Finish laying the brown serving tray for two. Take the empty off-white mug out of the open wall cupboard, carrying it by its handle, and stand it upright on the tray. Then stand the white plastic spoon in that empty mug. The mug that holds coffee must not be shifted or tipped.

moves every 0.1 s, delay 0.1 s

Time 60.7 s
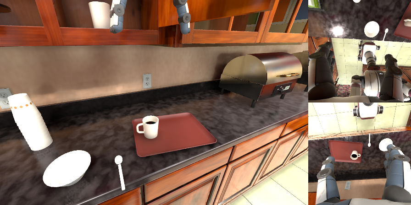C526 R501491325500600500407500462126t500425645i523574647m500574647r477574647e561467284 L401491312500600501593500538126t500576645i523426647m500426647r477426647e425474248

hold
R499499501501502501500
R497499503501506502500
R494498505502511504500
R492497508504515506500
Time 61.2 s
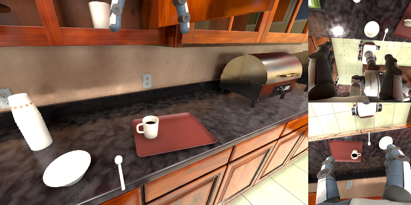C526 R500491325498600501405499468126t500425645i523574647m500574647r477574647e560467284 L401491312500600501593500538126t500576645i523426647m500426647r477426647e425474248

R491496509505517507500e502500499
R491496509505518507500e503501502
R491496509504518507500e502501502
R491496510504517507500e502500500
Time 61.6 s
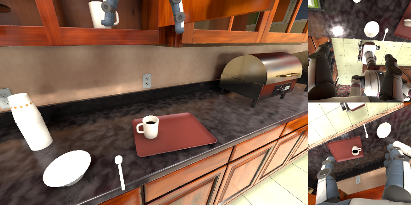C526 R496489329490599510401491492126t500425645i523574647m500574647r477574647e561467283 L401491312500600501593500538126t500576645i523426647m500426647r477426647e425474248

R490496509505517507500e501500500
R490496509505518507500e501500500
R490496509504518507500e501500499
R491496509504517507500e500499499
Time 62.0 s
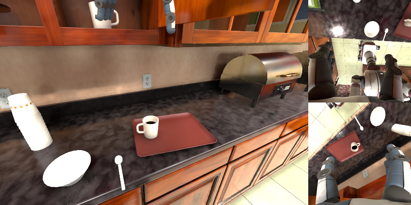C526 R492487334484597520404480517126t500425645i523574647m500574647r477574647e561467284 L401491312500600501593500538126t500576645i523426647m500426647r477426647e425474248

R491496509504517508500e501500499
R491496509504517508500e501500499
R491496509504517509500e501499499
R491497509503517509500e500500499
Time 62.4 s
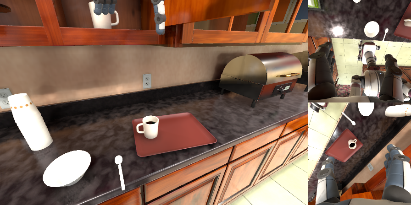C526 R488486338479593530414468540126t500425645i523574647m500574647r477574647e561467283 L401491312500600501593500538126t500576645i523426647m500426647r477426647e425474248

R491496510503517510500
R491496510503517510500e501500500
R491496510502516511500e502500502
R492496510502515512500e502500501
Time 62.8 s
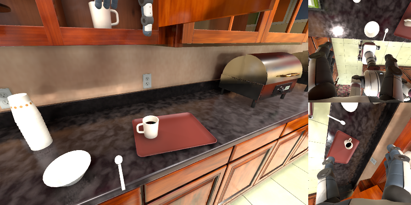C526 R484484342475589539432455558126t500425645i523574647m500574647r477574647e561467283 L401491312500600501593500538126t500576645i523426647m500426647r477426647e426474248

R492497510502515512500e503500500
R492497510501515512500e503501501
R492496510501515513500e503501501
R492496509501514513500e503501501
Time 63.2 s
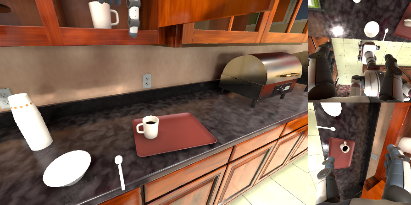C526 R481482347470583547455444570126t500425645i523574647m500574647r477574647e561467283 L401491312500600501593500538126t500576645i523426647m500426647r477426647e426474248

R492496509502514513500e503500500
R492497510502514513500e502500500
R492497510501514514500e501500500
R493497510500514514500e501500500
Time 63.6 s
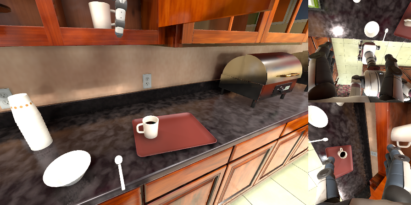C526 R477481351465575556483436575126t500425645i523574647m500574647r477574647e562467284 L401491312500600501593500538126t500576645i523426647m500426647r477426647e425474248

R493496510500514514500
R493496510500513514500e500500500
R493496511501512515500e501501501
R493497512500512516500e502501501
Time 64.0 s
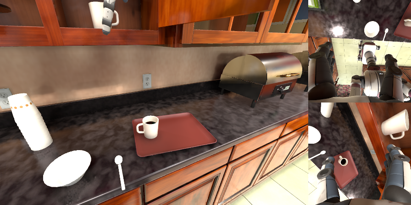C526 R474479356462567564512435575126t500425645i523574647m500574647r477574647e562467284 L401491312500600501593500538126t500576645i523426647m500426647r477426647e426474248

R494497511499512516500e501500500
R494497510499511516500e501500500
R494497511500510516500e501500500
R494497512499510517500e501500500
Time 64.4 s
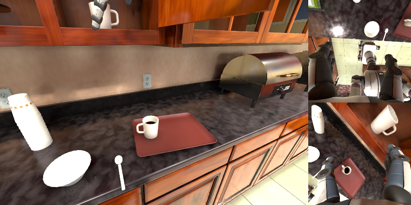C526 R471477361459558570539442572126t500425645i523574647m500574647r477574647e562467284 L401491312500600501593500538126t500576645i523426647m500426647r477426647e425474248

R495497512499509517500e501500500
R495496511499509517500e501501500
R495496511499508518500e501500500
R495497511499508518500e500500500
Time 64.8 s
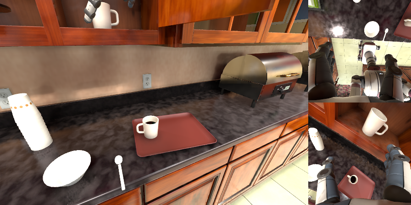C526 R469475366455548575562456565126t500425645i523574647m500574647r477574647e562467284 L401491312500600501593500538126t500576645i523426647m500426647r477426647e425474248

R495497512499509518500e498500499
R494496512499509518500e495499499
R494497514499508518500e494500502
R494497515499508517500e494503508
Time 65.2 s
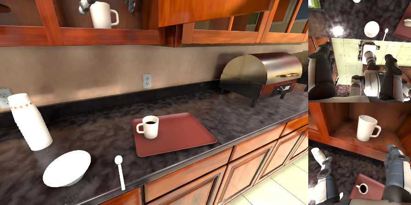C526 R466474371454537580579475557126t500425645i523574647m500574647r477574647e561467284 L401491312500600501593500538126t500576645i523426647m500426647r477426647e426474248

R492497520499508517500e491507514
R489496527499508517500e484507515
R488496535499506513500e478509518
R487496541500503507500e474514524
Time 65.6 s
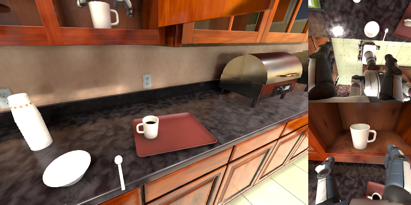C526 R463472381455528585588497548126t500425645i523574647m500574647r477574647e556469289 L401491312500600501593500538126t500576645i523426647m500426647r477426647e425474247

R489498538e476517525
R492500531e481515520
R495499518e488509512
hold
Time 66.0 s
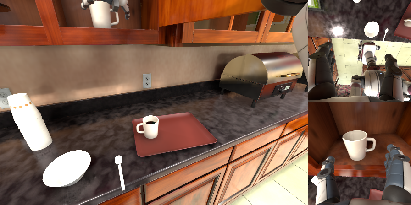C526 R459471396455526586589500546126t500425645i523574647m500574647r477574647e547475299 L401491312500600501593500538126t500576645i523426647m500426647r477426647e426474247

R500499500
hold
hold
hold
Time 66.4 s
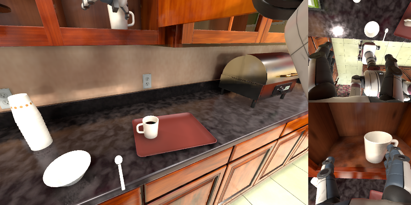C526 R458471397455526586589500546126t500425645i523574647m500574647r477574647e546477300 L401491312500600501593500538126t500576645i523426647m500426647r477426647e425474247

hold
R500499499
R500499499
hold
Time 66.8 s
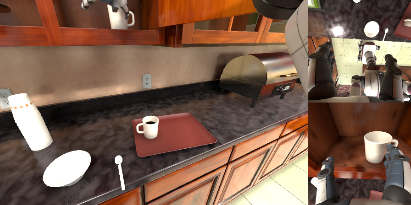C526 R458471397455526586589500546126t500425645i523574647m500574647r477574647e545477300 L401491312500600501593500538126t500576645i523426647m500426647r477426647e425474248

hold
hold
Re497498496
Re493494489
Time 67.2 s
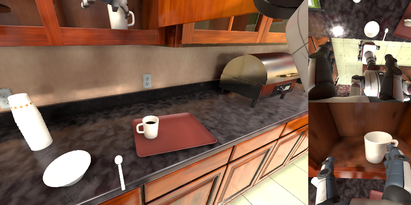C526 R458471396455526586589500546126t500425645i523574647m500574647r477574647e546476300 L401491312500600501593500538126t500576645i523426647m500426647r477426647e425474248

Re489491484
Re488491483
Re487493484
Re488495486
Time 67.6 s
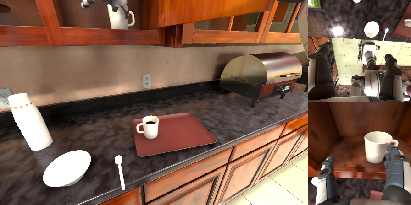C526 R458471396455526586589500546126t500425645i523574647m500574647r477574647e542473294 L401491312500600501593500538126t500576645i523426647m500426647r477426647e426474248

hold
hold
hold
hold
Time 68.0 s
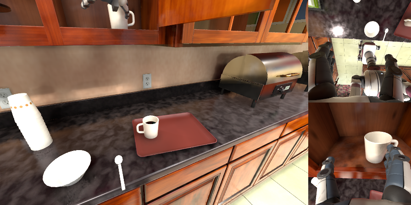C526 R459471396455526586589500546126t500425645i523574647m500574647r477574647e539472291 L401491312500600501593500538126t500576645i523426647m500426647r477426647e425474248

hold
R503502505500501500500
R507503511500502500500
R513504517500502500500
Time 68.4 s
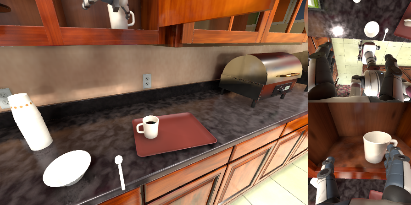C526 R459471398456526586589500545126t500425645i523574647m500574647r477574647e539472291 L401491312500600501593500538126t500576645i523426647m500426647r477426647e426474248

R517504521500502500500
R519504523
R518503522500501500500
R511502514500501500500
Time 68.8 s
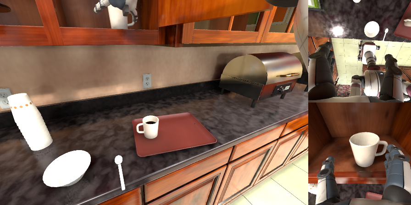C526 R466473406458526587590500543126t500425645i523574647m500574647r477574647e541474296 L401491312500600501593500538126t500576645i523426647m500426647r477426647e425474248

hold
hold
hold
hold
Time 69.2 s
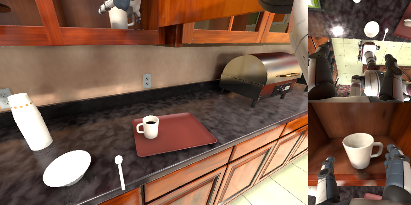C526 R468473409459526587590500543126t500425645i523574647m500574647r477574647e542476298 L401491312500600501593500538126t500576645i523426647m500426647r477426647e426474248

hold
R500500500
R500501501
R500501501
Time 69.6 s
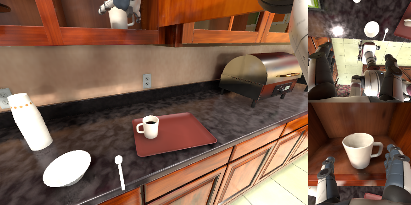C526 R468473409459526587590500543126t500425645i523574647m500574647r477574647e542476298 L401491312500600501593500538126t500576645i523426647m500426647r477426647e426474248

hold
hold
hold
R501501504500501500500
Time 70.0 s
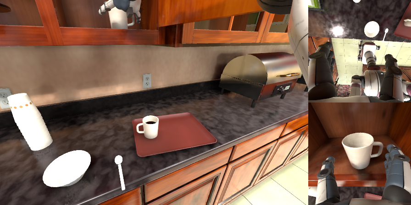C526 R468473409459526587590500543126t500425645i523574647m500574647r477574647e542476298 L401491312500600501593500538126t500576645i523426647m500426647r477426647e426474248

R502503510
R502504517500501500500
R501503521500502500500
R498503521
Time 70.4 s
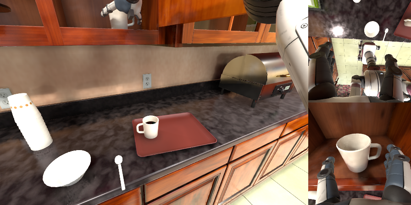C526 R469475414460526588591500541126t500425645i523574647m500574647r477574647e540478301 L401491312500600501593500538126t500576645i523426647m500426647r477426647e426474248

R494502518500501500500
R494502514
R495502509
R493500502
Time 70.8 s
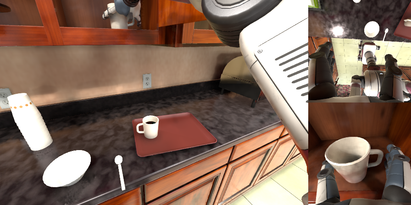C526 R467476421461527588592500540126t500425645i523574647m500574647r477574647e534486308 L401491312500600501593500538126t500576645i523426647m500426647r477426647e426474247

R490500496
R492500494500501500500
R497500494
R500499491499501500500
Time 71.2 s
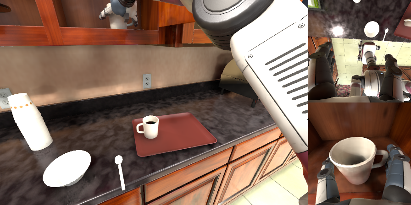C526 R464476420462526589592500539126t500425645i523574647m500574647r477574647e531488309 L401491312500600501593500538126t500576645i523426647m500426647r477426647e426474248

R500499486498501499500
R499499484497501499500
R498500484497501499500
R498500485498501499500
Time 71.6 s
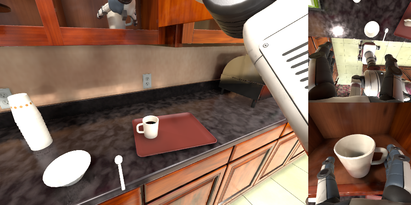C526 R464475414464529588593500538126t500425645i523574647m500574647r477574647e532483304 L401491312500600501593500538126t500576645i523426647m500426647r477426647e426474248

R497500485498501499500
R496499485497501499500
R496499485497501499500
R495500485497500499500
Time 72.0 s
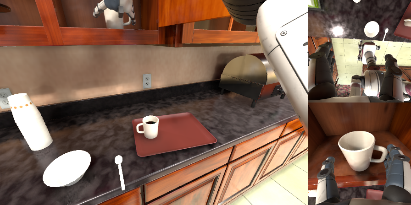C526 R463475408465533588593500537126t500425645i523574647m500574647r477574647e532479299 L401491312500600501593500538126t500576645i523426647m500426647r477426647e425474248

R494500486497500499500
R493500486497501498500e498498496
R492500487
R492500488498501499500
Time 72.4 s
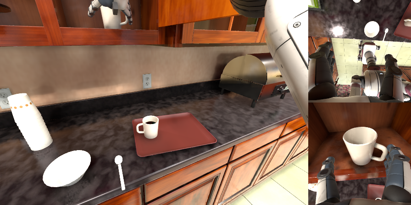C526 R460475402467537587593500536126t500425645i523574647m500574647r477574647e532477296 L401491312500600501593500538126t500576645i523426647m500426647r477426647e425474248

R492500489497501499500
R497499494
R504500500
R506500502
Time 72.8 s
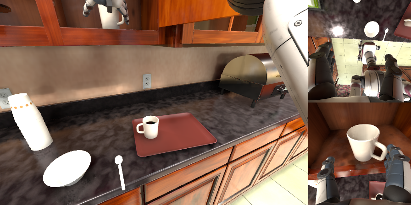C526 R458476399468539586594500535126t500425645i523574647m500574647r477574647e530477295 L401491312500600501593500538126t500576645i523426647m500426647r477426647e426474248

hold
hold
hold
hold
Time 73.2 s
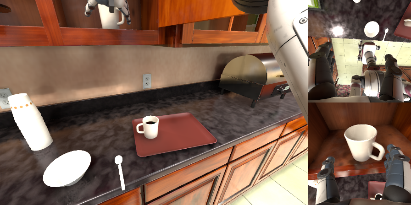C526 R459476399468539586594500535126t500425645i523574647m500574647r477574647e531477295 L401491312500600501593500538126t500576645i523426647m500426647r477426647e426474248

R505499502500499500500t500508500i500492500m500491500r500492500
R510499504500498500500t500512500i500488500m500488500r500488500
R517499507500497500500i500489500m500489500r500489500
R521499509500496500500t500509499i500490499m500489499r500490499
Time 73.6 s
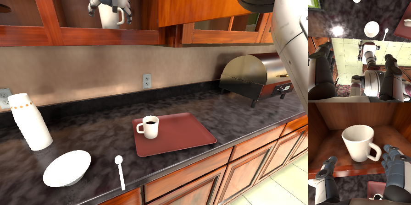C526 R462475400466539586593500537113t500433646i523564647m500564647r477564647e533476295 L401491312500600501593500538126t500576645i523426647m500426647r477426647e426474248

R521498510500496500500t500507500i500489500m500489500r500489500
R519498510500496500500t500506500i500489500m500489500r500489500
R513499507500497500500t500506500i500488500m500488500r500488500
R508500505500498500500t500507500i500489500m500488500r500489500
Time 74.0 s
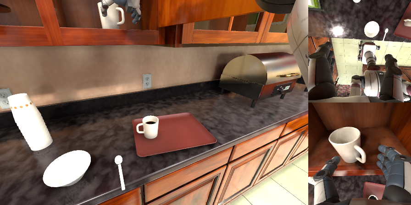C526 R470475404461539584591500542093t500441646i523552647m500552647r477552647e542476298 L401491312500600501593500538126t500576645i523426647m500426647r477426647e425474248

R505500503t500508499i500489500m500488500r500489500
Rt500509499i500488500m500488500r500488500
R501500500t500510500i500488500m500488500r500488500
Rt500510500i500488500m500488500r500488500
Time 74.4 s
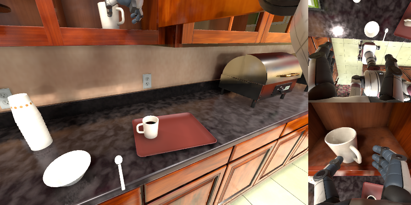C526 R472475405460539583590500543071t500449645i523539647m500538647r477539647e544476299 L401491312500600501593500538126t500576645i523426647m500426647r477426647e425474248

Rt500511500i500488500m500488500r500488500
Rt500510500i500488500m500488500r500488500
Rt500511500i500494500m500495500r500494500
Rt500512500i500494500m500495500r500494500
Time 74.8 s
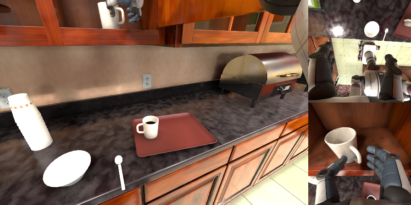C526 R472475405460539583590500543046t500460645i523525647m500524647r477525647e544476299 L401491312500600501593500538126t500576645i523426647m500426647r477426647e425474248

Rt500512500m500497500
Rt500512500
Rt500504499i500497499m500497499r500497499
Rt500512496i500492498m500492498r500492498
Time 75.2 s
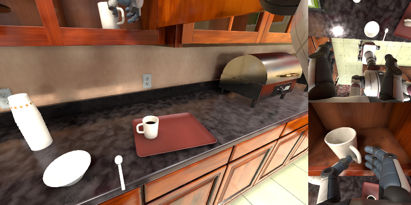C526 R472475405461539583590500543030t500473645i523521647m500521647r477521647e544476299 L401491312500600501593500538126t500576645i523426647m500426647r477426647e425474248

Rt500506500i500495500m500495500r500495500
R500499500t500504501i500496501r500496501
Rt500502502i500497501m500497501r500497501
Rt500504500i500495500m500496500r500495500
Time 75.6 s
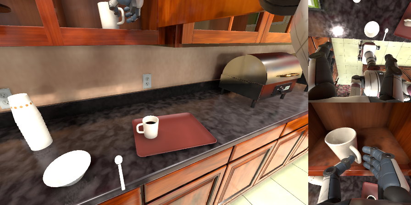C526 R472474405461539583590500543019t500479645i523516647m500516646r477516647e544476299 L401491312500600501593500538126t500576645i523426647m500426647r477426647e425474248

Rt500505500i500494500m500495500r500494500
Rt500505500i500494500m500495500r500494500
Rt500505500i500495500m500495500r500495500
Rt500505500i500494500m500495500r500494500
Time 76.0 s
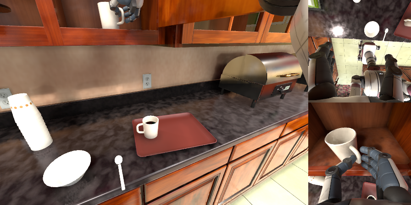C526 R472474405461539583590500543010t500483645i523509647m500511647r477509647e544476299 L401491312500600501593500538126t500576645i523426647m500426647r477426647e425474248

Rt500503499i500498499m500498499r500498499
Rt500512495i500494497m500493497r500494497
Rt500521490i500491495m500489495r500491495
Rt500524487i500489494m500486493r500489494
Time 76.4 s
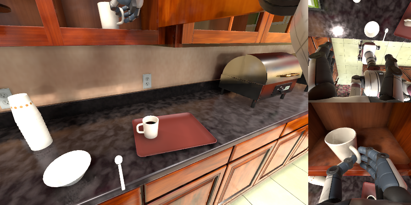C526 R472474405461539583590500543006t500486645i523505646m500510647r477506646e544476299 L401491312500600501593500538126t500576645i523426647m500426647r477426647e426474248

Ri500489495m500485493r500488495
hold
Rm500484493
hold
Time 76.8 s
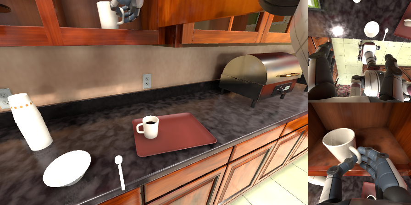C526 R472474405461539583590500543005t500487644i523504645m500510647r477506646e544476299 L401491312500600501593500538126t500576645i523426647m500426647r477426647e426474248

hold
hold
hold
hold
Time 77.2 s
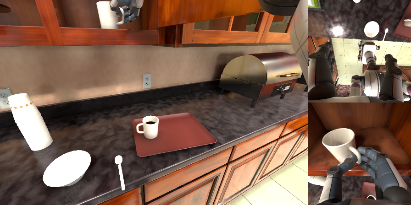C526 R472474405461539583590500543005t500487644i523504645m500510647r477506646e544476299 L401491312500600501593500538126t500576645i523426647m500426647r477426647e426474248

hold
hold
hold
hold
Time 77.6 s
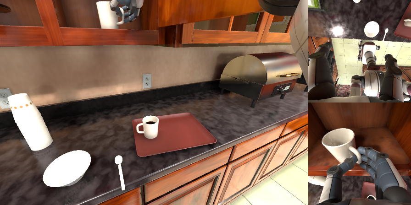C526 R472474405461539583590500543005t500487644i523504645m500510647r477506646e544476299 L401491312500600501593500538126t500576645i523426647m500426647r477426647e426474248

hold
hold
hold
hold
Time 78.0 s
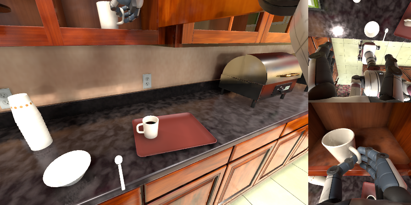C526 R472474405461539583590500543005t500487644i523504645m500510647r477506646e544476299 L401491312500600501593500538126t500576645i523426647m500426647r477426647e426474248

hold
Rt500521489m500483492
hold
hold
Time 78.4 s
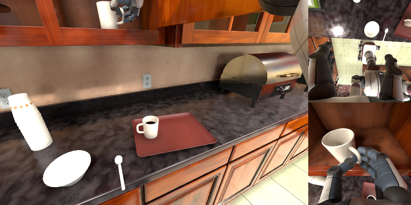C526 R472474405461539583590500543005t500487644i523504645m500510647r477506646e544476299 L401491312500600501593500538126t500576645i523426647m500426647r477426647e426474248

R501497499
R501495498
R502491496
R502488495
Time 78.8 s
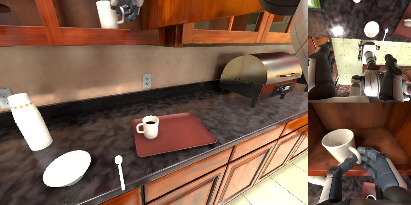C526 R472473404461540583590500543005t500487644i523504645m500510647r477506646e544476299 L401491312500600501593500538126t500576645i523426647m500426647r477426647e426474247

R502489496
R501492497
hold
R500497499
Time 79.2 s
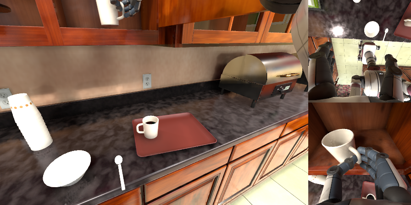C526 R473470403461540583590499543005t500487644i523504645m500510647r477506646e544475298 L401491312500600501593500538126t500576645i523426647m500426647r477426647e426474247

Ri500491496m500482491
hold
hold
R498499489501500501500
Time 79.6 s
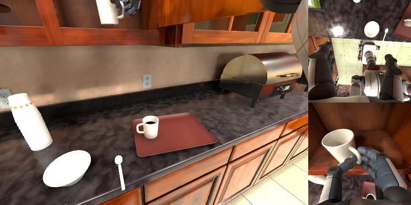C526 R473469403461540583590499543005t500487644i523504646m500510647r477506646e544475298 L401491312500600501593500538126t500576645i523426647m500426647r477426647e426474247

R495499475
R492498458500499502500e513481470
R491498448e513480463
R490499444e515483467
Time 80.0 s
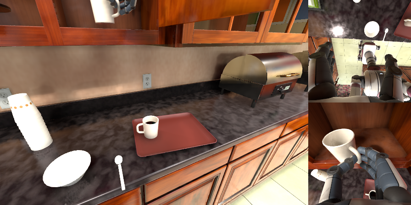C526 R470469390460538583590501544005t500487644i523504646m500510647r477506646e547470290 L401491312500600501593500538126t500576645i523426647m500426647r477426647e426474248

R489501444e523492485
R490500444499500501500e528499501
R493500445e527502507
R502507449e531504509
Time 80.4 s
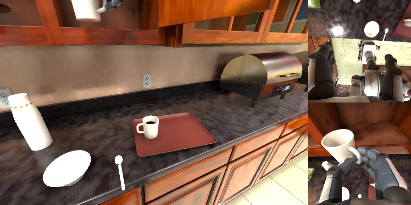C526 R465469366460539583590501543005t500487644i523504646m500510647r477506646e556466281 L401491312500600501593500538126t500576645i523426647m500426647r477426647e425474248

R514516454500499502500e537508511
R528526469e546513514
R539533485499498501500e550520520
R544537494499498500500e552528528
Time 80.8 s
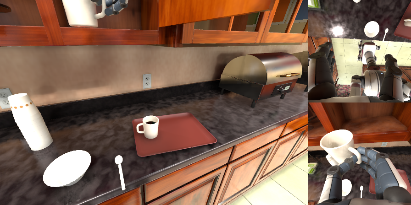C526 R473478349458537583590502545005t500487644i523504646m500510647r477506646e571469285 L401491312500600501593500538126t500576645i523426647m500426647r477426647e426474248

R545537497499498500500e550537533
R544537498e547544533
R545538500499499500500e544548529
R544538503e544547518
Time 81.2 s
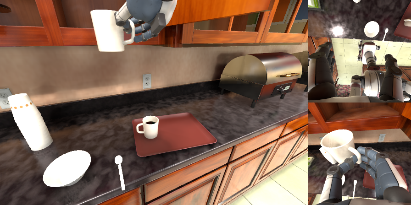C526 R491494347456538581588502547005t500487644i523504646m500510647r477506646e592483297 L401491312500600501593500538126t500576645i523426647m500426647r477426647e425474248

R543539505500499500500
R541541507
R539541510499499500500t500521490i500492496m500481490
R537542513
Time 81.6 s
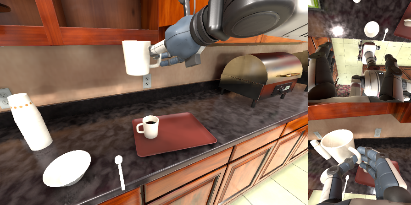C526 R509510349454538581587502549005t500487644i523504646m500510647r477506646e611502300 L401491311500600501593500538126t500576645i523426647m500426647r477426647e425474248

R536543516499499501500
R534543518500499501500
R532542520500499500500
R530542521
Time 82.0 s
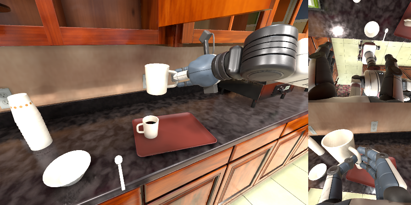C526 R523529356453538580586503550005t500487644i523504646m500510647r477506646e625524297 L401491312500600501593500538126t500576645i523426647m500426647r477426647e425474247

R530543523500499500500
R530543524
R529542524500499500500
R529542524
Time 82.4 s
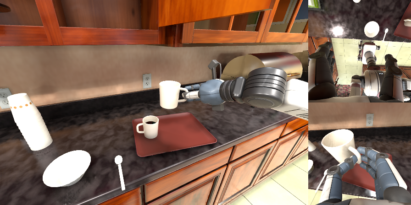C526 R536547366451538579586502552005t500487644i523504646m500510647r477506646e633545289 L401491311500600501593500538126t500576645i523426647m500426647r477426647e425474247

R529542524500499501500
R529543523
R528542522e504512484
R524541519500499500500e503507488
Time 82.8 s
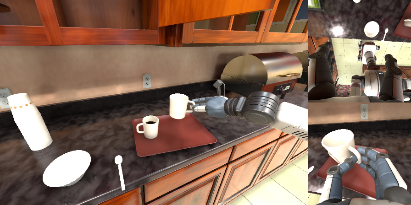C526 R548566376450538578585503553005t500487644i523504646m500510647r477506646e636557280 L401491312500600501593500538126t500576645i523426647m500426647r477426647e425474247

R519539516
R513536510
R507533506
R503531502
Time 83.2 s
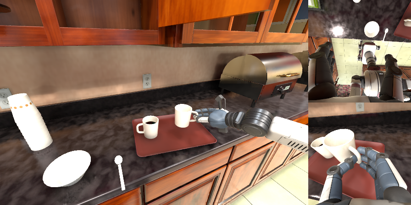C526 R555582382449538577584502554005t500487644i523504646m500509646r477506646e637559277 L401491312500600501593500538126t500576645i523426647m500426647r477426647e425474247

R500528500
R500522499
R500516499
R500508499
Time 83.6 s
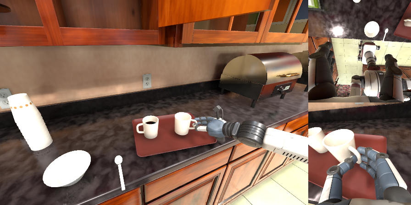C526 R556594382449538577584502554005t500487644i523504646m500509646r477506646e637561277 L401491312500600501593500538126t500576645i523426647m500426647r477426647e425474247

hold
R500500500
hold
hold
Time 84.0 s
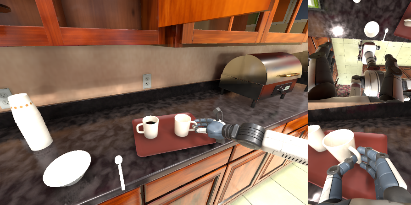C526 R556595382450538577584502554005t500487644i523504646m500509646r477506646e637562277 L401491312500600501593500538126t500576645i523426647m500426647r477426647e425474247

R500500500
R500502500
R500503500
R500504499
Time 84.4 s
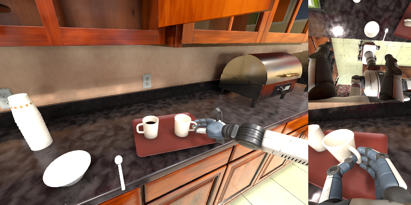C526 R556596382450538577584502554005t500487644i523504646m500509646r477506646e637562277 L401491312500600501593500538126t500576645i523426647m500426647r477426647e425474247

R500504499
R500504500
R500505500
R500499500
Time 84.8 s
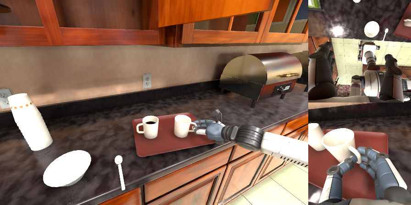C526 R556598382449538577584502554005t500487644i523504646m500509646r477505646e636563277 L401491312500600501593500538126t500576645i523426647m500426647r477426647e425474248

hold
hold
Ri500492497m500480490r500489495
hold
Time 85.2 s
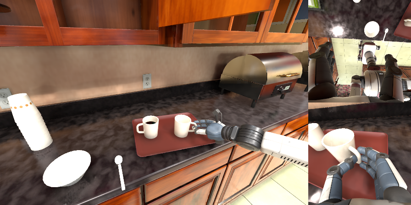C526 R556597382449538577584502554005t500487644i523504646m500509646r477505646e636563277 L401491312500600501593500538126t500576645i523426647m500426647r477426647e426474247

hold
R500500500500500500500t500518491i500493497m500483491r500491496
Rt500508497i500497499m500493497r500496499
Rt500499500i500501500m500501500r500501500
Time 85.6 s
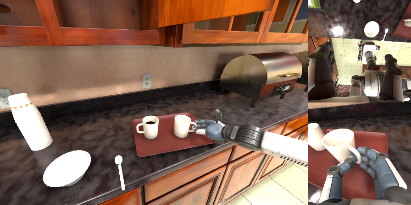C526 R556597382450538577584502554005t500487644i523504646m500509646r477505646e636563277 L401491312500600501593500538126t500576645i523426647m500426647r477426647e425474248

Rt500498500i500502500m500502500r500502500
Rt500497500i500503500m500503500r500503500
Rt500497500i500504500m500504500r500504500
Rt500489500i500515500m500510500r500515500
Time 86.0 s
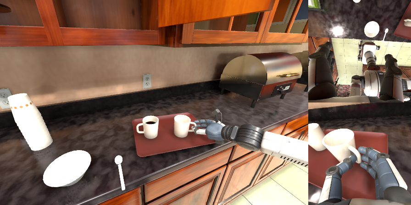C526 R556597382449538577584502554011t500484645i523506646m500512647r477508646e636563277 L401491312500600501593500538126t500576645i523426647m500426647r477426647e426474248

Ri500516500m500510500r500515500
Rt500494500
hold
Rr500502500
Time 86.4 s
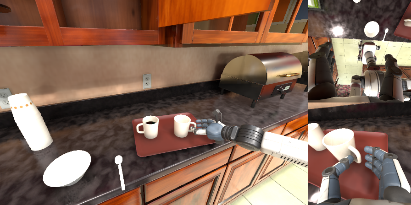C526 R556597382449538577584502554029t500475645i523521646m500522647r477522646e636563277 L401491312500600501593500538126t500576645i523426647m500426647r477426647e425474248

R503498496
R507496490
R511490483499500499500
R515482478498500499500
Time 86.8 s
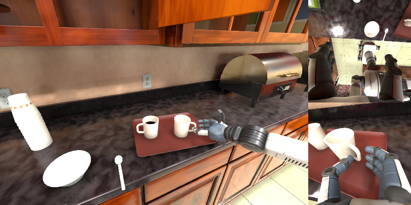C526 R558596379450538577584502554030t500475645i523523646m500523647r477523647e637564274 L401491312500600501593500538126t500576645i523426647m500426647r477426647e425474248

R515469479496500497500
R512458482493500495500
R508460486493500495500
R505469490494500497500
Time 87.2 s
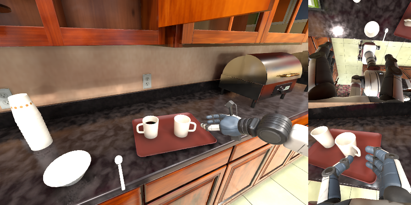C526 R563582371452546574585502553030t500475645i523523646m500523647r477523647e640561265 L401491312500600501593500538126t500576645i523426647m500426647r477426647e425474248

R503482495496500498500
R501493498
hold
hold
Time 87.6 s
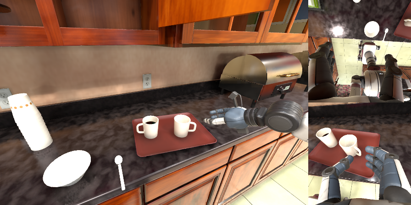C526 R565576369453551572585502553030t500475645i523523646m500523647r477523647e640560265 L401491312500600501593500538126t500576645i523426647m500426647r477426647e426474248

hold
Rt500495502i500509503m500505501r500509502
Rt500482505i500524504m500520504r500526505
Rt500463504i500553498m500538503r500553498
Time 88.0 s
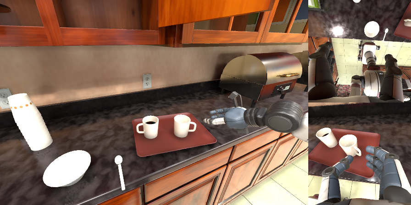C526 R565576369453551572585502553034t500473646i523527648m500525647r477527648e640560265 L401491312500600501593500538126t500576645i523426647m500426647r477426647e426474248

Rt500457499i500563487m500543499r500562487
Rt500466497i500550484m500534496r500548484
Rt500480496r500526487
Rt500488496i500513491r500513491
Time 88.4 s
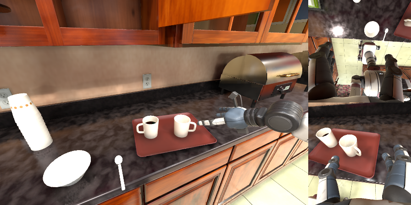C526 R565576369453551572585502553119t500433648i523590639m500570648r477590639e640560265 L401491312500600501593500538126t500576645i523426647m500426647r477426647e425474248

Ri500510492r500510492
R499500500t500498498m500498499
R491500496498500499500t500508499m500489500
R480501491494501497500t500511500m500489500
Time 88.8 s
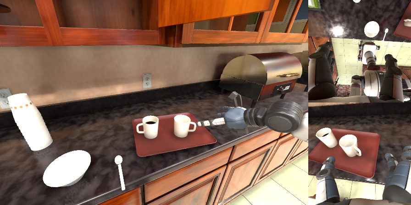C526 R564576368453551572585502553126t500427645i523602630m500572647r477601630e640560265 L401491312500600501593500538126t500576645i523426647m500426647r477426647e425474248

R465503486490502494500t500511499m500489499
R453504482487502492500t500509499m500490499
R448505479485503491500t500507499m500489499
R447505478484503491500t500506500m500488500
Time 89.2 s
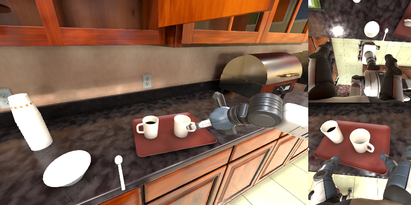C526 R548578362460566564586503551100t500440645i523602629m500557646r477602630e638553278 L401491312500600501593500538126t500576645i523426647m500426647r477426647e425474248

R446505478484503491500t500506500m500487498
R446506478484503491500t500507500m500487494
R446506478484502491500t500508500m500487489
R446505478484502491500t500509500m500487486e436464551
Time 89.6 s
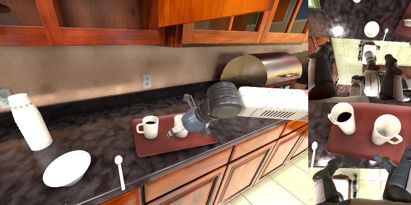C526 R526581352473583548589502545077t500446645i523602629m500541643r477602630e622535305 L401491312499600501593500538126t500576645i523426647m500426647r477426647e426474247

R447505478484503491500t500509498m500489490
R447506478484503491500t500509494m500490494
R448506479485502492500t500510491m500491498e430482528
R449507479485502492500t500510488m500494499e432490522
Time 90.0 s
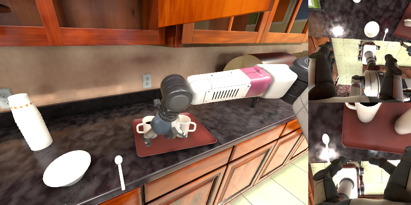C526 R504583343487595528591500541053t500456642i523602629m500527631r477602630e594521324 L401491312499600501593500538126t500576645i523426647m500426647r477426647e426474247

R451508479486502492500t500512488m500495500e434494516
R453509480486502493500t500510492m500495500e437499511
R456511480487502493500t500508496e441504507
R459513481488502493500t500506499m500498500e444509504
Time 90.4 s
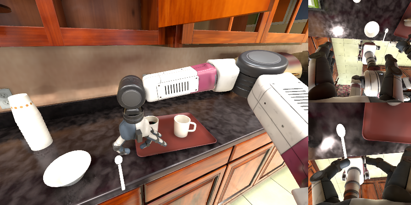C526 R483587334500600507593498538033t500470629i523602629m500520630r477602630e566518332 L401491312499600501593500538126t500576645i523426647m500426647r477426647e426474248

R466518483489502495500t500505500e455515503
R475524484491502496500m500499499
R489530488495501498500t500506498i500497502m500492496r500497502
R501533491t500505500i500500499m500500501r500501499
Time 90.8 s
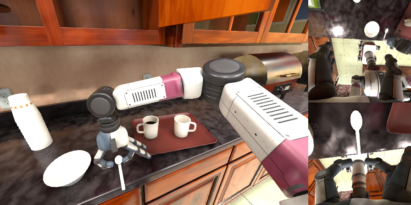C526 R471596326508599492593495536026t500475629i523602629m500519630r477602630e545523333 L401491312500600501593500538126t500576645i523426647m500426647r477426647e426474247

R506529493t500504498i500499501m500494498r500499501e502515504
R505522495t500500501i500502498m500504502r500502498
R503513498t500501501
hold
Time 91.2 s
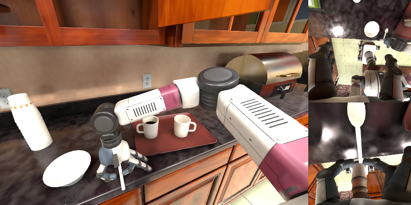C526 R472607324508599492593496536019t500479628i523602630m500516629r477601630e544529334 L401491312500600501593500538126t500576645i523426647m500426647r477426647e425474247

hold
hold
hold
R500500500
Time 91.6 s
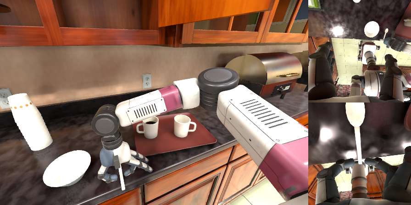C526 R472607324508599492593496536022t500479629i523602629m500519630r477602629e545529334 L401491312500600501593500538126t500576645i523426647m500426647r477426647e426474248

R501502498
R502503497
R503504498500500499500
R503504498
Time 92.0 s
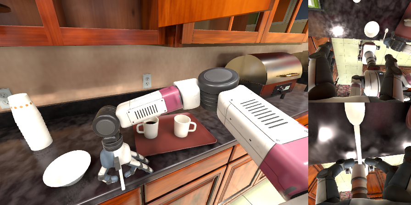C526 R473608323508599492593496536022t500479629i523602629m500519630r477602629e545529335 L401491312500600501593500538126t500576645i523426647m500426647r477426647e425474248

R502504497
R502504497
R502504498
R502504499
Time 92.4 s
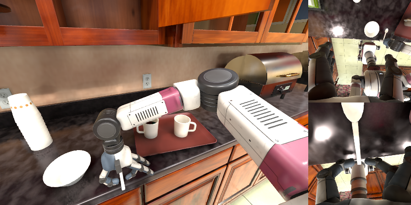C526 R474610322508599492593495536022t500479629i523602629m500519630r477602629e545530335 L401491312500600501593500538126t500576645i523426647m500426647r477426647e426474248

R501504499
R501504500
R500505500
R500505500
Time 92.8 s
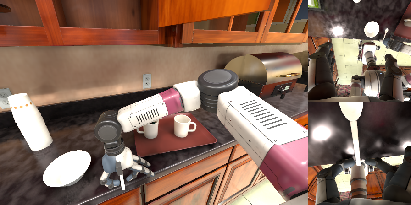C526 R474612322508599492593495536022t500479629i523602629m500519630r477602629e545530335 L401491312500600501593500538126t500576645i523426647m500426647r477426647e426474248

R500504500
R500504500
R500500500
Rt500499501
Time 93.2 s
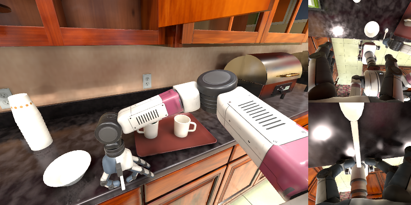C526 R474613322508599492593495536021t500480628i523602629m500519630r477602629e545531335 L401491312500600501593500538126t500576645i523426647m500426647r477426647e425474248

hold
hold
hold
hold
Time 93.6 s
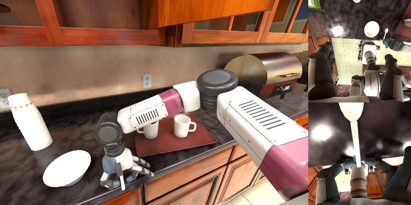C526 R474612322508599492593495536022t500480629i523602629m500519630r477602629e545530335 L401491312500600501593500538126t500576645i523426647m500426647r477426647e425474248

Rt500505500m500495500
hold
hold
Rt500504500m500495500
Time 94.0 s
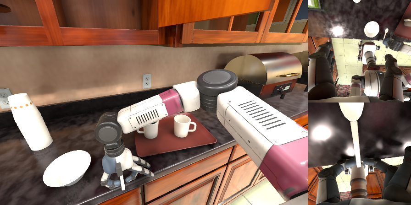C526 R474612322508599492593495536014t500483629i523602629m500515630r477602629e545530335 L401491312500600501593500538126t500576645i523426647m500426647r477426647e426474248

Rm500495500
Rt500503500m500495500
Rt500503500m500495500
Rt500504500m500495500
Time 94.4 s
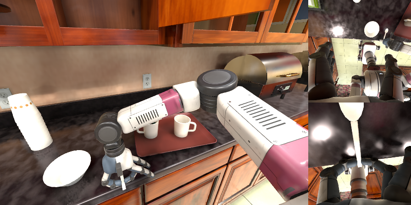C526 R474612322508599492593495536007t500486629i523602629m500510630r477602629e545530335 L401491312500600501593500538126t500576645i523426647m500426647r477426647e426474248

Rt500500499m500499499
Rt500502498i500499501m500496497r500498502
Ri500497503m500495497r500497503
Rt500503498i500496503m500494497r500495504
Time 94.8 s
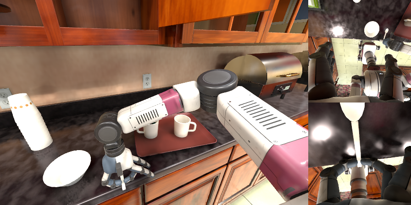C526 R474612322508599492593495536005t500486629i523602629m500509630r477602630e545530335 L401491312500600501593500538126t500576645i523426647m500426647r477426647e426474248

Rt500504498i500495504r500494505
Ri500494505m500493497r500494505
Rt500505498i500494504m500492496r500494505
R500500500i500493505r500493505
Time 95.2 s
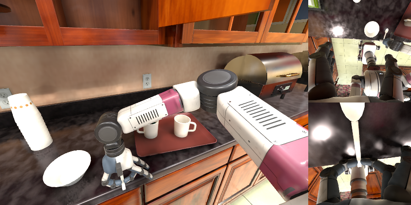C526 R474612322508599492593495536005t500486629i523596634m500509630r477596635e545530335 L401491312500600501593500538126t500576645i523426647m500426647r477426647e425474248

R500497501i500493504r500493504
R500494501t500505497i500493504r500493504
R499489502i500493504r500493504
R499485503r500493504
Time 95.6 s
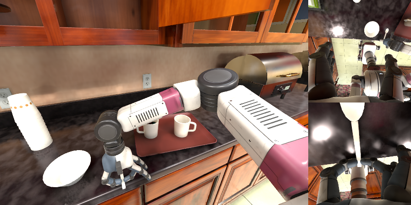C526 R474611322508599492593495536005t500486629i523589638m500509630r477587640e545530335 L401491312500600501593500538126t500576645i523426647m500426647r477426647e426474248

R499485503i500496502r500493504
R499489502i500497502r500494503
R499494501
Ri500498502r500497501
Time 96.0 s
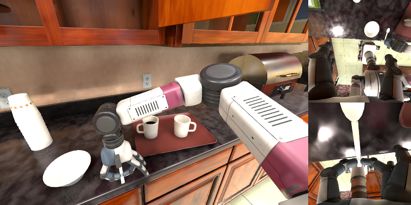C526 R474605323508599492593495536005t500486629i523585641m500509630r477580644e545526334 L401491312500600501593500538126t500576645i523426647m500426647r477426647e426474248

R500500500i500497502
Ri500496503
Ri500495503
R501497500499502500500
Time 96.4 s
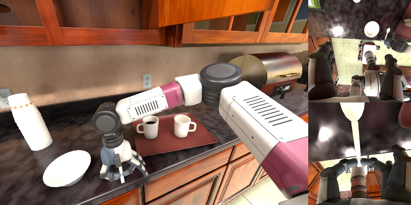C526 R474605323508599492593495536005t500486629i523582643m500509630r477578645e545526334 L401491312500600501593500538126t500576645i523426647m500426647r477426647e426474248

R503489498497504501500e510499501
R506479498495507503500e518496501
R510470498492511504500e526495501
R512466502490514505500e531494500
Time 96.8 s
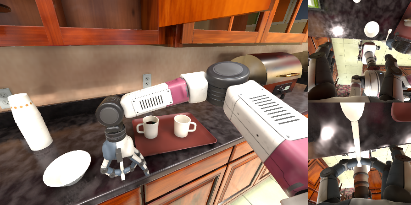C526 R476599322505599486596499528005t500486629i523579645m500509630r477578645e549525334 L401491312500600501593500538126t500576645i523426647m500426647r477426647e426474248

R512468508490515505500
R512472513489514505500e527492497
R512475516489514505500e526486494
R511477518489515505500e523482492
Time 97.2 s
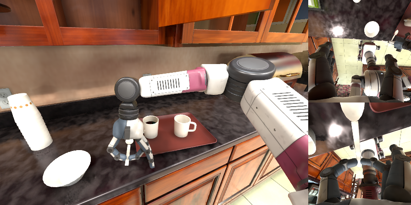C526 R481585326492596472599510507005t500486629i523579645m500509630r477578645e562522333 L401491312500600501593500538126t500576645i523426647m500426647r477426647e425474248

R511477520490515505500e521483492
R511478520490514505500e520486491
R511479521490514505500e517488492
R511479521490514505500e516487491
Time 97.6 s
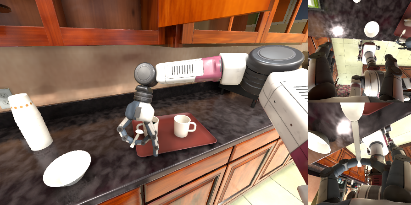C526 R485576334478589461597517483005t500486629i523579645m500509631r477578645e571515330 L401491312500600501593500538126t500576645i523426647m500426647r477426647e425474248

R512479521490514505500e514487491
R513480521490515505500e513488491
R513482521490515505500e513491492
R514483522490514505500e512493493
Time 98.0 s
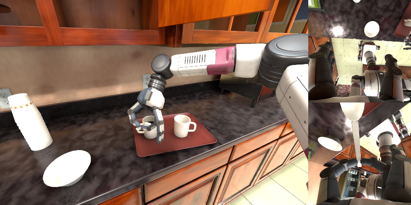C526 R490567342462581455589520460005t500486629i523579645m500509631r477578645e578510326 L401491312500600501593500538126t500576645i523426647m500426647r477426647e425474248

R516484523490514505500e511492492
R518486523490514505500e509493493
R519488525490514506500e509495494
R521490526490515506500e512499495
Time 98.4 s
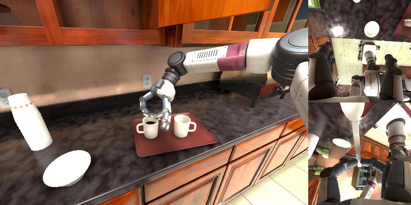C526 R497560352446570453577519439005t500486629i523579645m500509631r477578645e582507323 L401491312500600501593500538126t500576645i523426647m500426647r477426647e426474248

R523492526490515505500e513505498
R525494526490514505500e510505499
R525496528490514505500e510508500
R526496529490515505500e512512501
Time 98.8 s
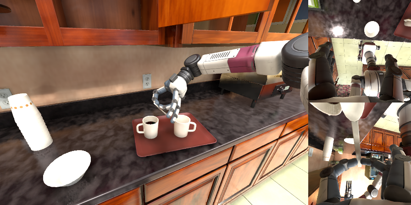C526 R507557364431558457560514421005t500486629i523579645m500509631r477578645e587508322 L401491312500600501593500538126t500576645i523426647m500426647r477426647e425474248

R527497529489515505500
R527497528490514505500
R526497528490514505500
R524497525491514505500e504506502
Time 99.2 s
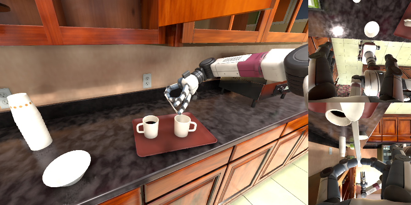C526 R518554376418546466541505409005t500486629i523579645m500509631r477578645e592513322 L401490311500600501593500538126t500576645i523426647m500426647r477426647e425474247

R519498521493511504500
R513498514495507503500
hold
hold
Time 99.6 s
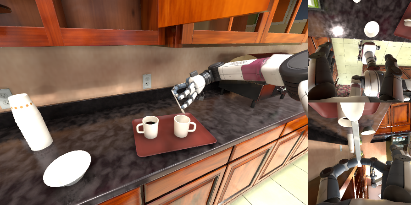C526 R525554384412539473528498404005t500486629i523579645m500509631r477578645e593516323 L401491312500600501593500538126t500576645i523426647m500426647r477426647e425474248

hold
R500500499500501500500
R500500500
hold
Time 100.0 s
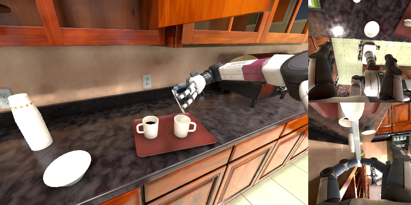C526 R525554384411538474527498404005t500486629i523579645m500509631r477578645e593517323 L401491312500600501593500538126t500576645i523426647m500426647r477426647e426474248

hold
R500506500
R500513501
R502522502
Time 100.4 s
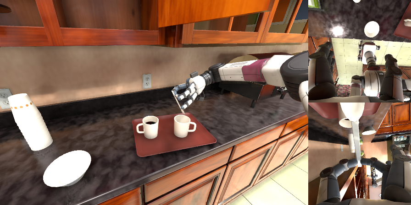C526 R525555384411539474527498404005t500486629i523579645m500509631r477578645e593517323 L401491312500600501593500538126t500576645i523426647m500426647r477426647e426474248

R503528502
R504532501
R504532501
R504531501
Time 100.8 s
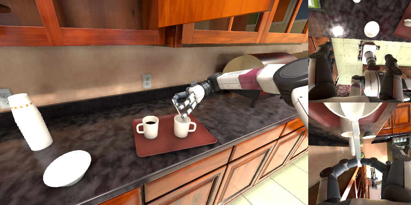C526 R526567385411538474527498404005t500486629i523579645m500509631r477578645e593522325 L401491312500600501593500538126t500576645i523426647m500426647r477426647e425474248

R503528501
R502523501
R502518501
R501513500
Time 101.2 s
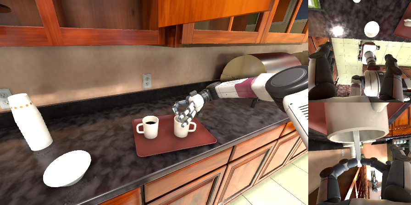C526 R528578385411538474527498404005t500486629i523579645m500509631r477578645e592527327 L401491312500600501593500538126t500576645i523426647m500426647r477426647e425474247

R500509500
R500505500
hold
hold
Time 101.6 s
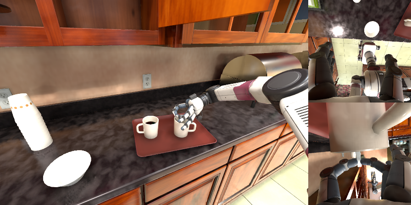C526 R528582385411538474527498404005t500486629i523579645m500509631r477578645e592529328 L401491312500600501593500538126t500576645i523426647m500426647r477426647e426474248

Rt500504497i500499500m500493496
Rt500502499m500497499
Rt500499500i500501500m500501500
Rt500498500i500501500m500502500
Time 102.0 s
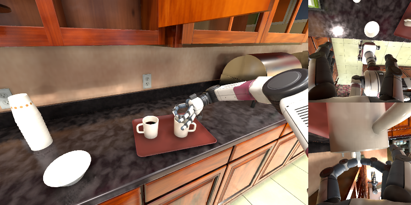C526 R528582385411539474527498404005t500486629i523578645m500509631r477578645e592529328 L401491312500600501593500538126t500576645i523426647m500426647r477426647e426474248

Rt500496500m500504500
Rt500492500i500507496m500509500r500508496
Rt500485501i500514492m500517500r500514492
Rt500484501i500517489m500518500r500514492
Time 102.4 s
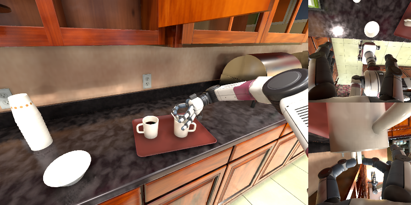C526 R528582385411539474527498404015t500482629i523582643m500515631r477581643e592529327 L401491312500600501593500538126t500576645i523426647m500426647r477426647e425474248

Ri500513491r500513492
Ri500511492r500510493
Ri500507494r500508494
R501494500i500505496r500507494
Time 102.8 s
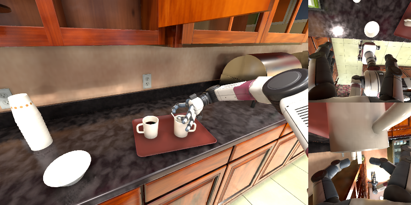C526 R528582385411539474527498404044t500468630i523599632m500530631r477596634e592529328 L401491312500600501593500538126t500576645i523426647m500426647r477426647e425474248

R503487501t500499500r500505496
R507477502i500503497
R511468503t500500499
R519462506e505492496
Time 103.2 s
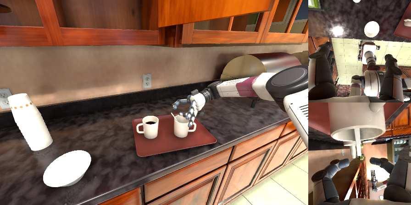C526 R530575386411539474527498404046t500467629i523601631m500531631r477602629e592527327 L401491312500600501593500538126t500576645i523426647m500426647r477426647e426474248

R527460508i500503497
R527465508i500502498
R522474506
R512485504i500504497
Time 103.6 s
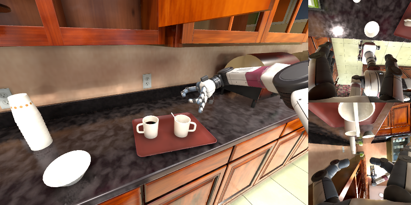C526 R540559388411539474527498404046t500467629i523600632m500531631r477602629e594523325 L401491312500600501593500538126t500576645i523426647m500426647r477426647e425474248

hold
R500500500i500503497
Ri500501499
hold
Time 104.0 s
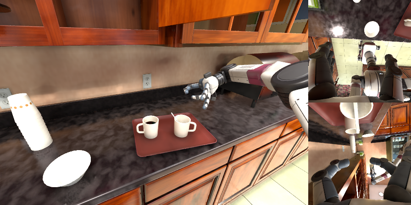C526 R542556389411539474527498404046t500467629i523603629m500531631r477602629e593524325 L401491312500600501593500538126t500576645i523426647m500426647r477426647e426474247

hold
hold
hold
hold
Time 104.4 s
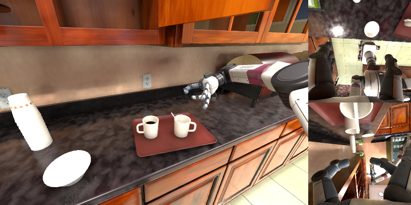C526 R542556389411539474527498404046t500467629i523603629m500531631r477602629e593524325 L401491312500600501593500538126t500576645i523426647m500426647r477426647e426474248

hold
hold
hold
hold
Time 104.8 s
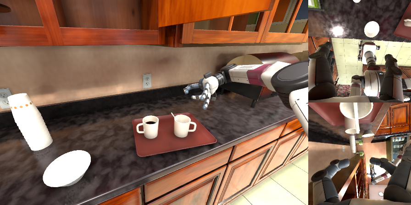C526 R542556389411539474527498404046t500467629i523603629m500531631r477602629e593524325 L401491312500600501593500538126t500576645i523426647m500426647r477426647e426474248

hold
hold
hold
hold
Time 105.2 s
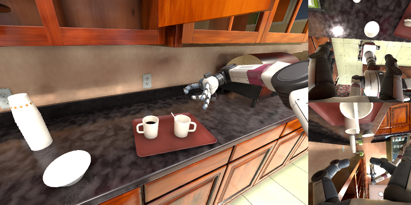C526 R542556389411539474527498404046t500467629i523603629m500531631r477602629e593524325 L401491312500600501593500538126t500576645i523426647m500426647r477426647e426474248

done
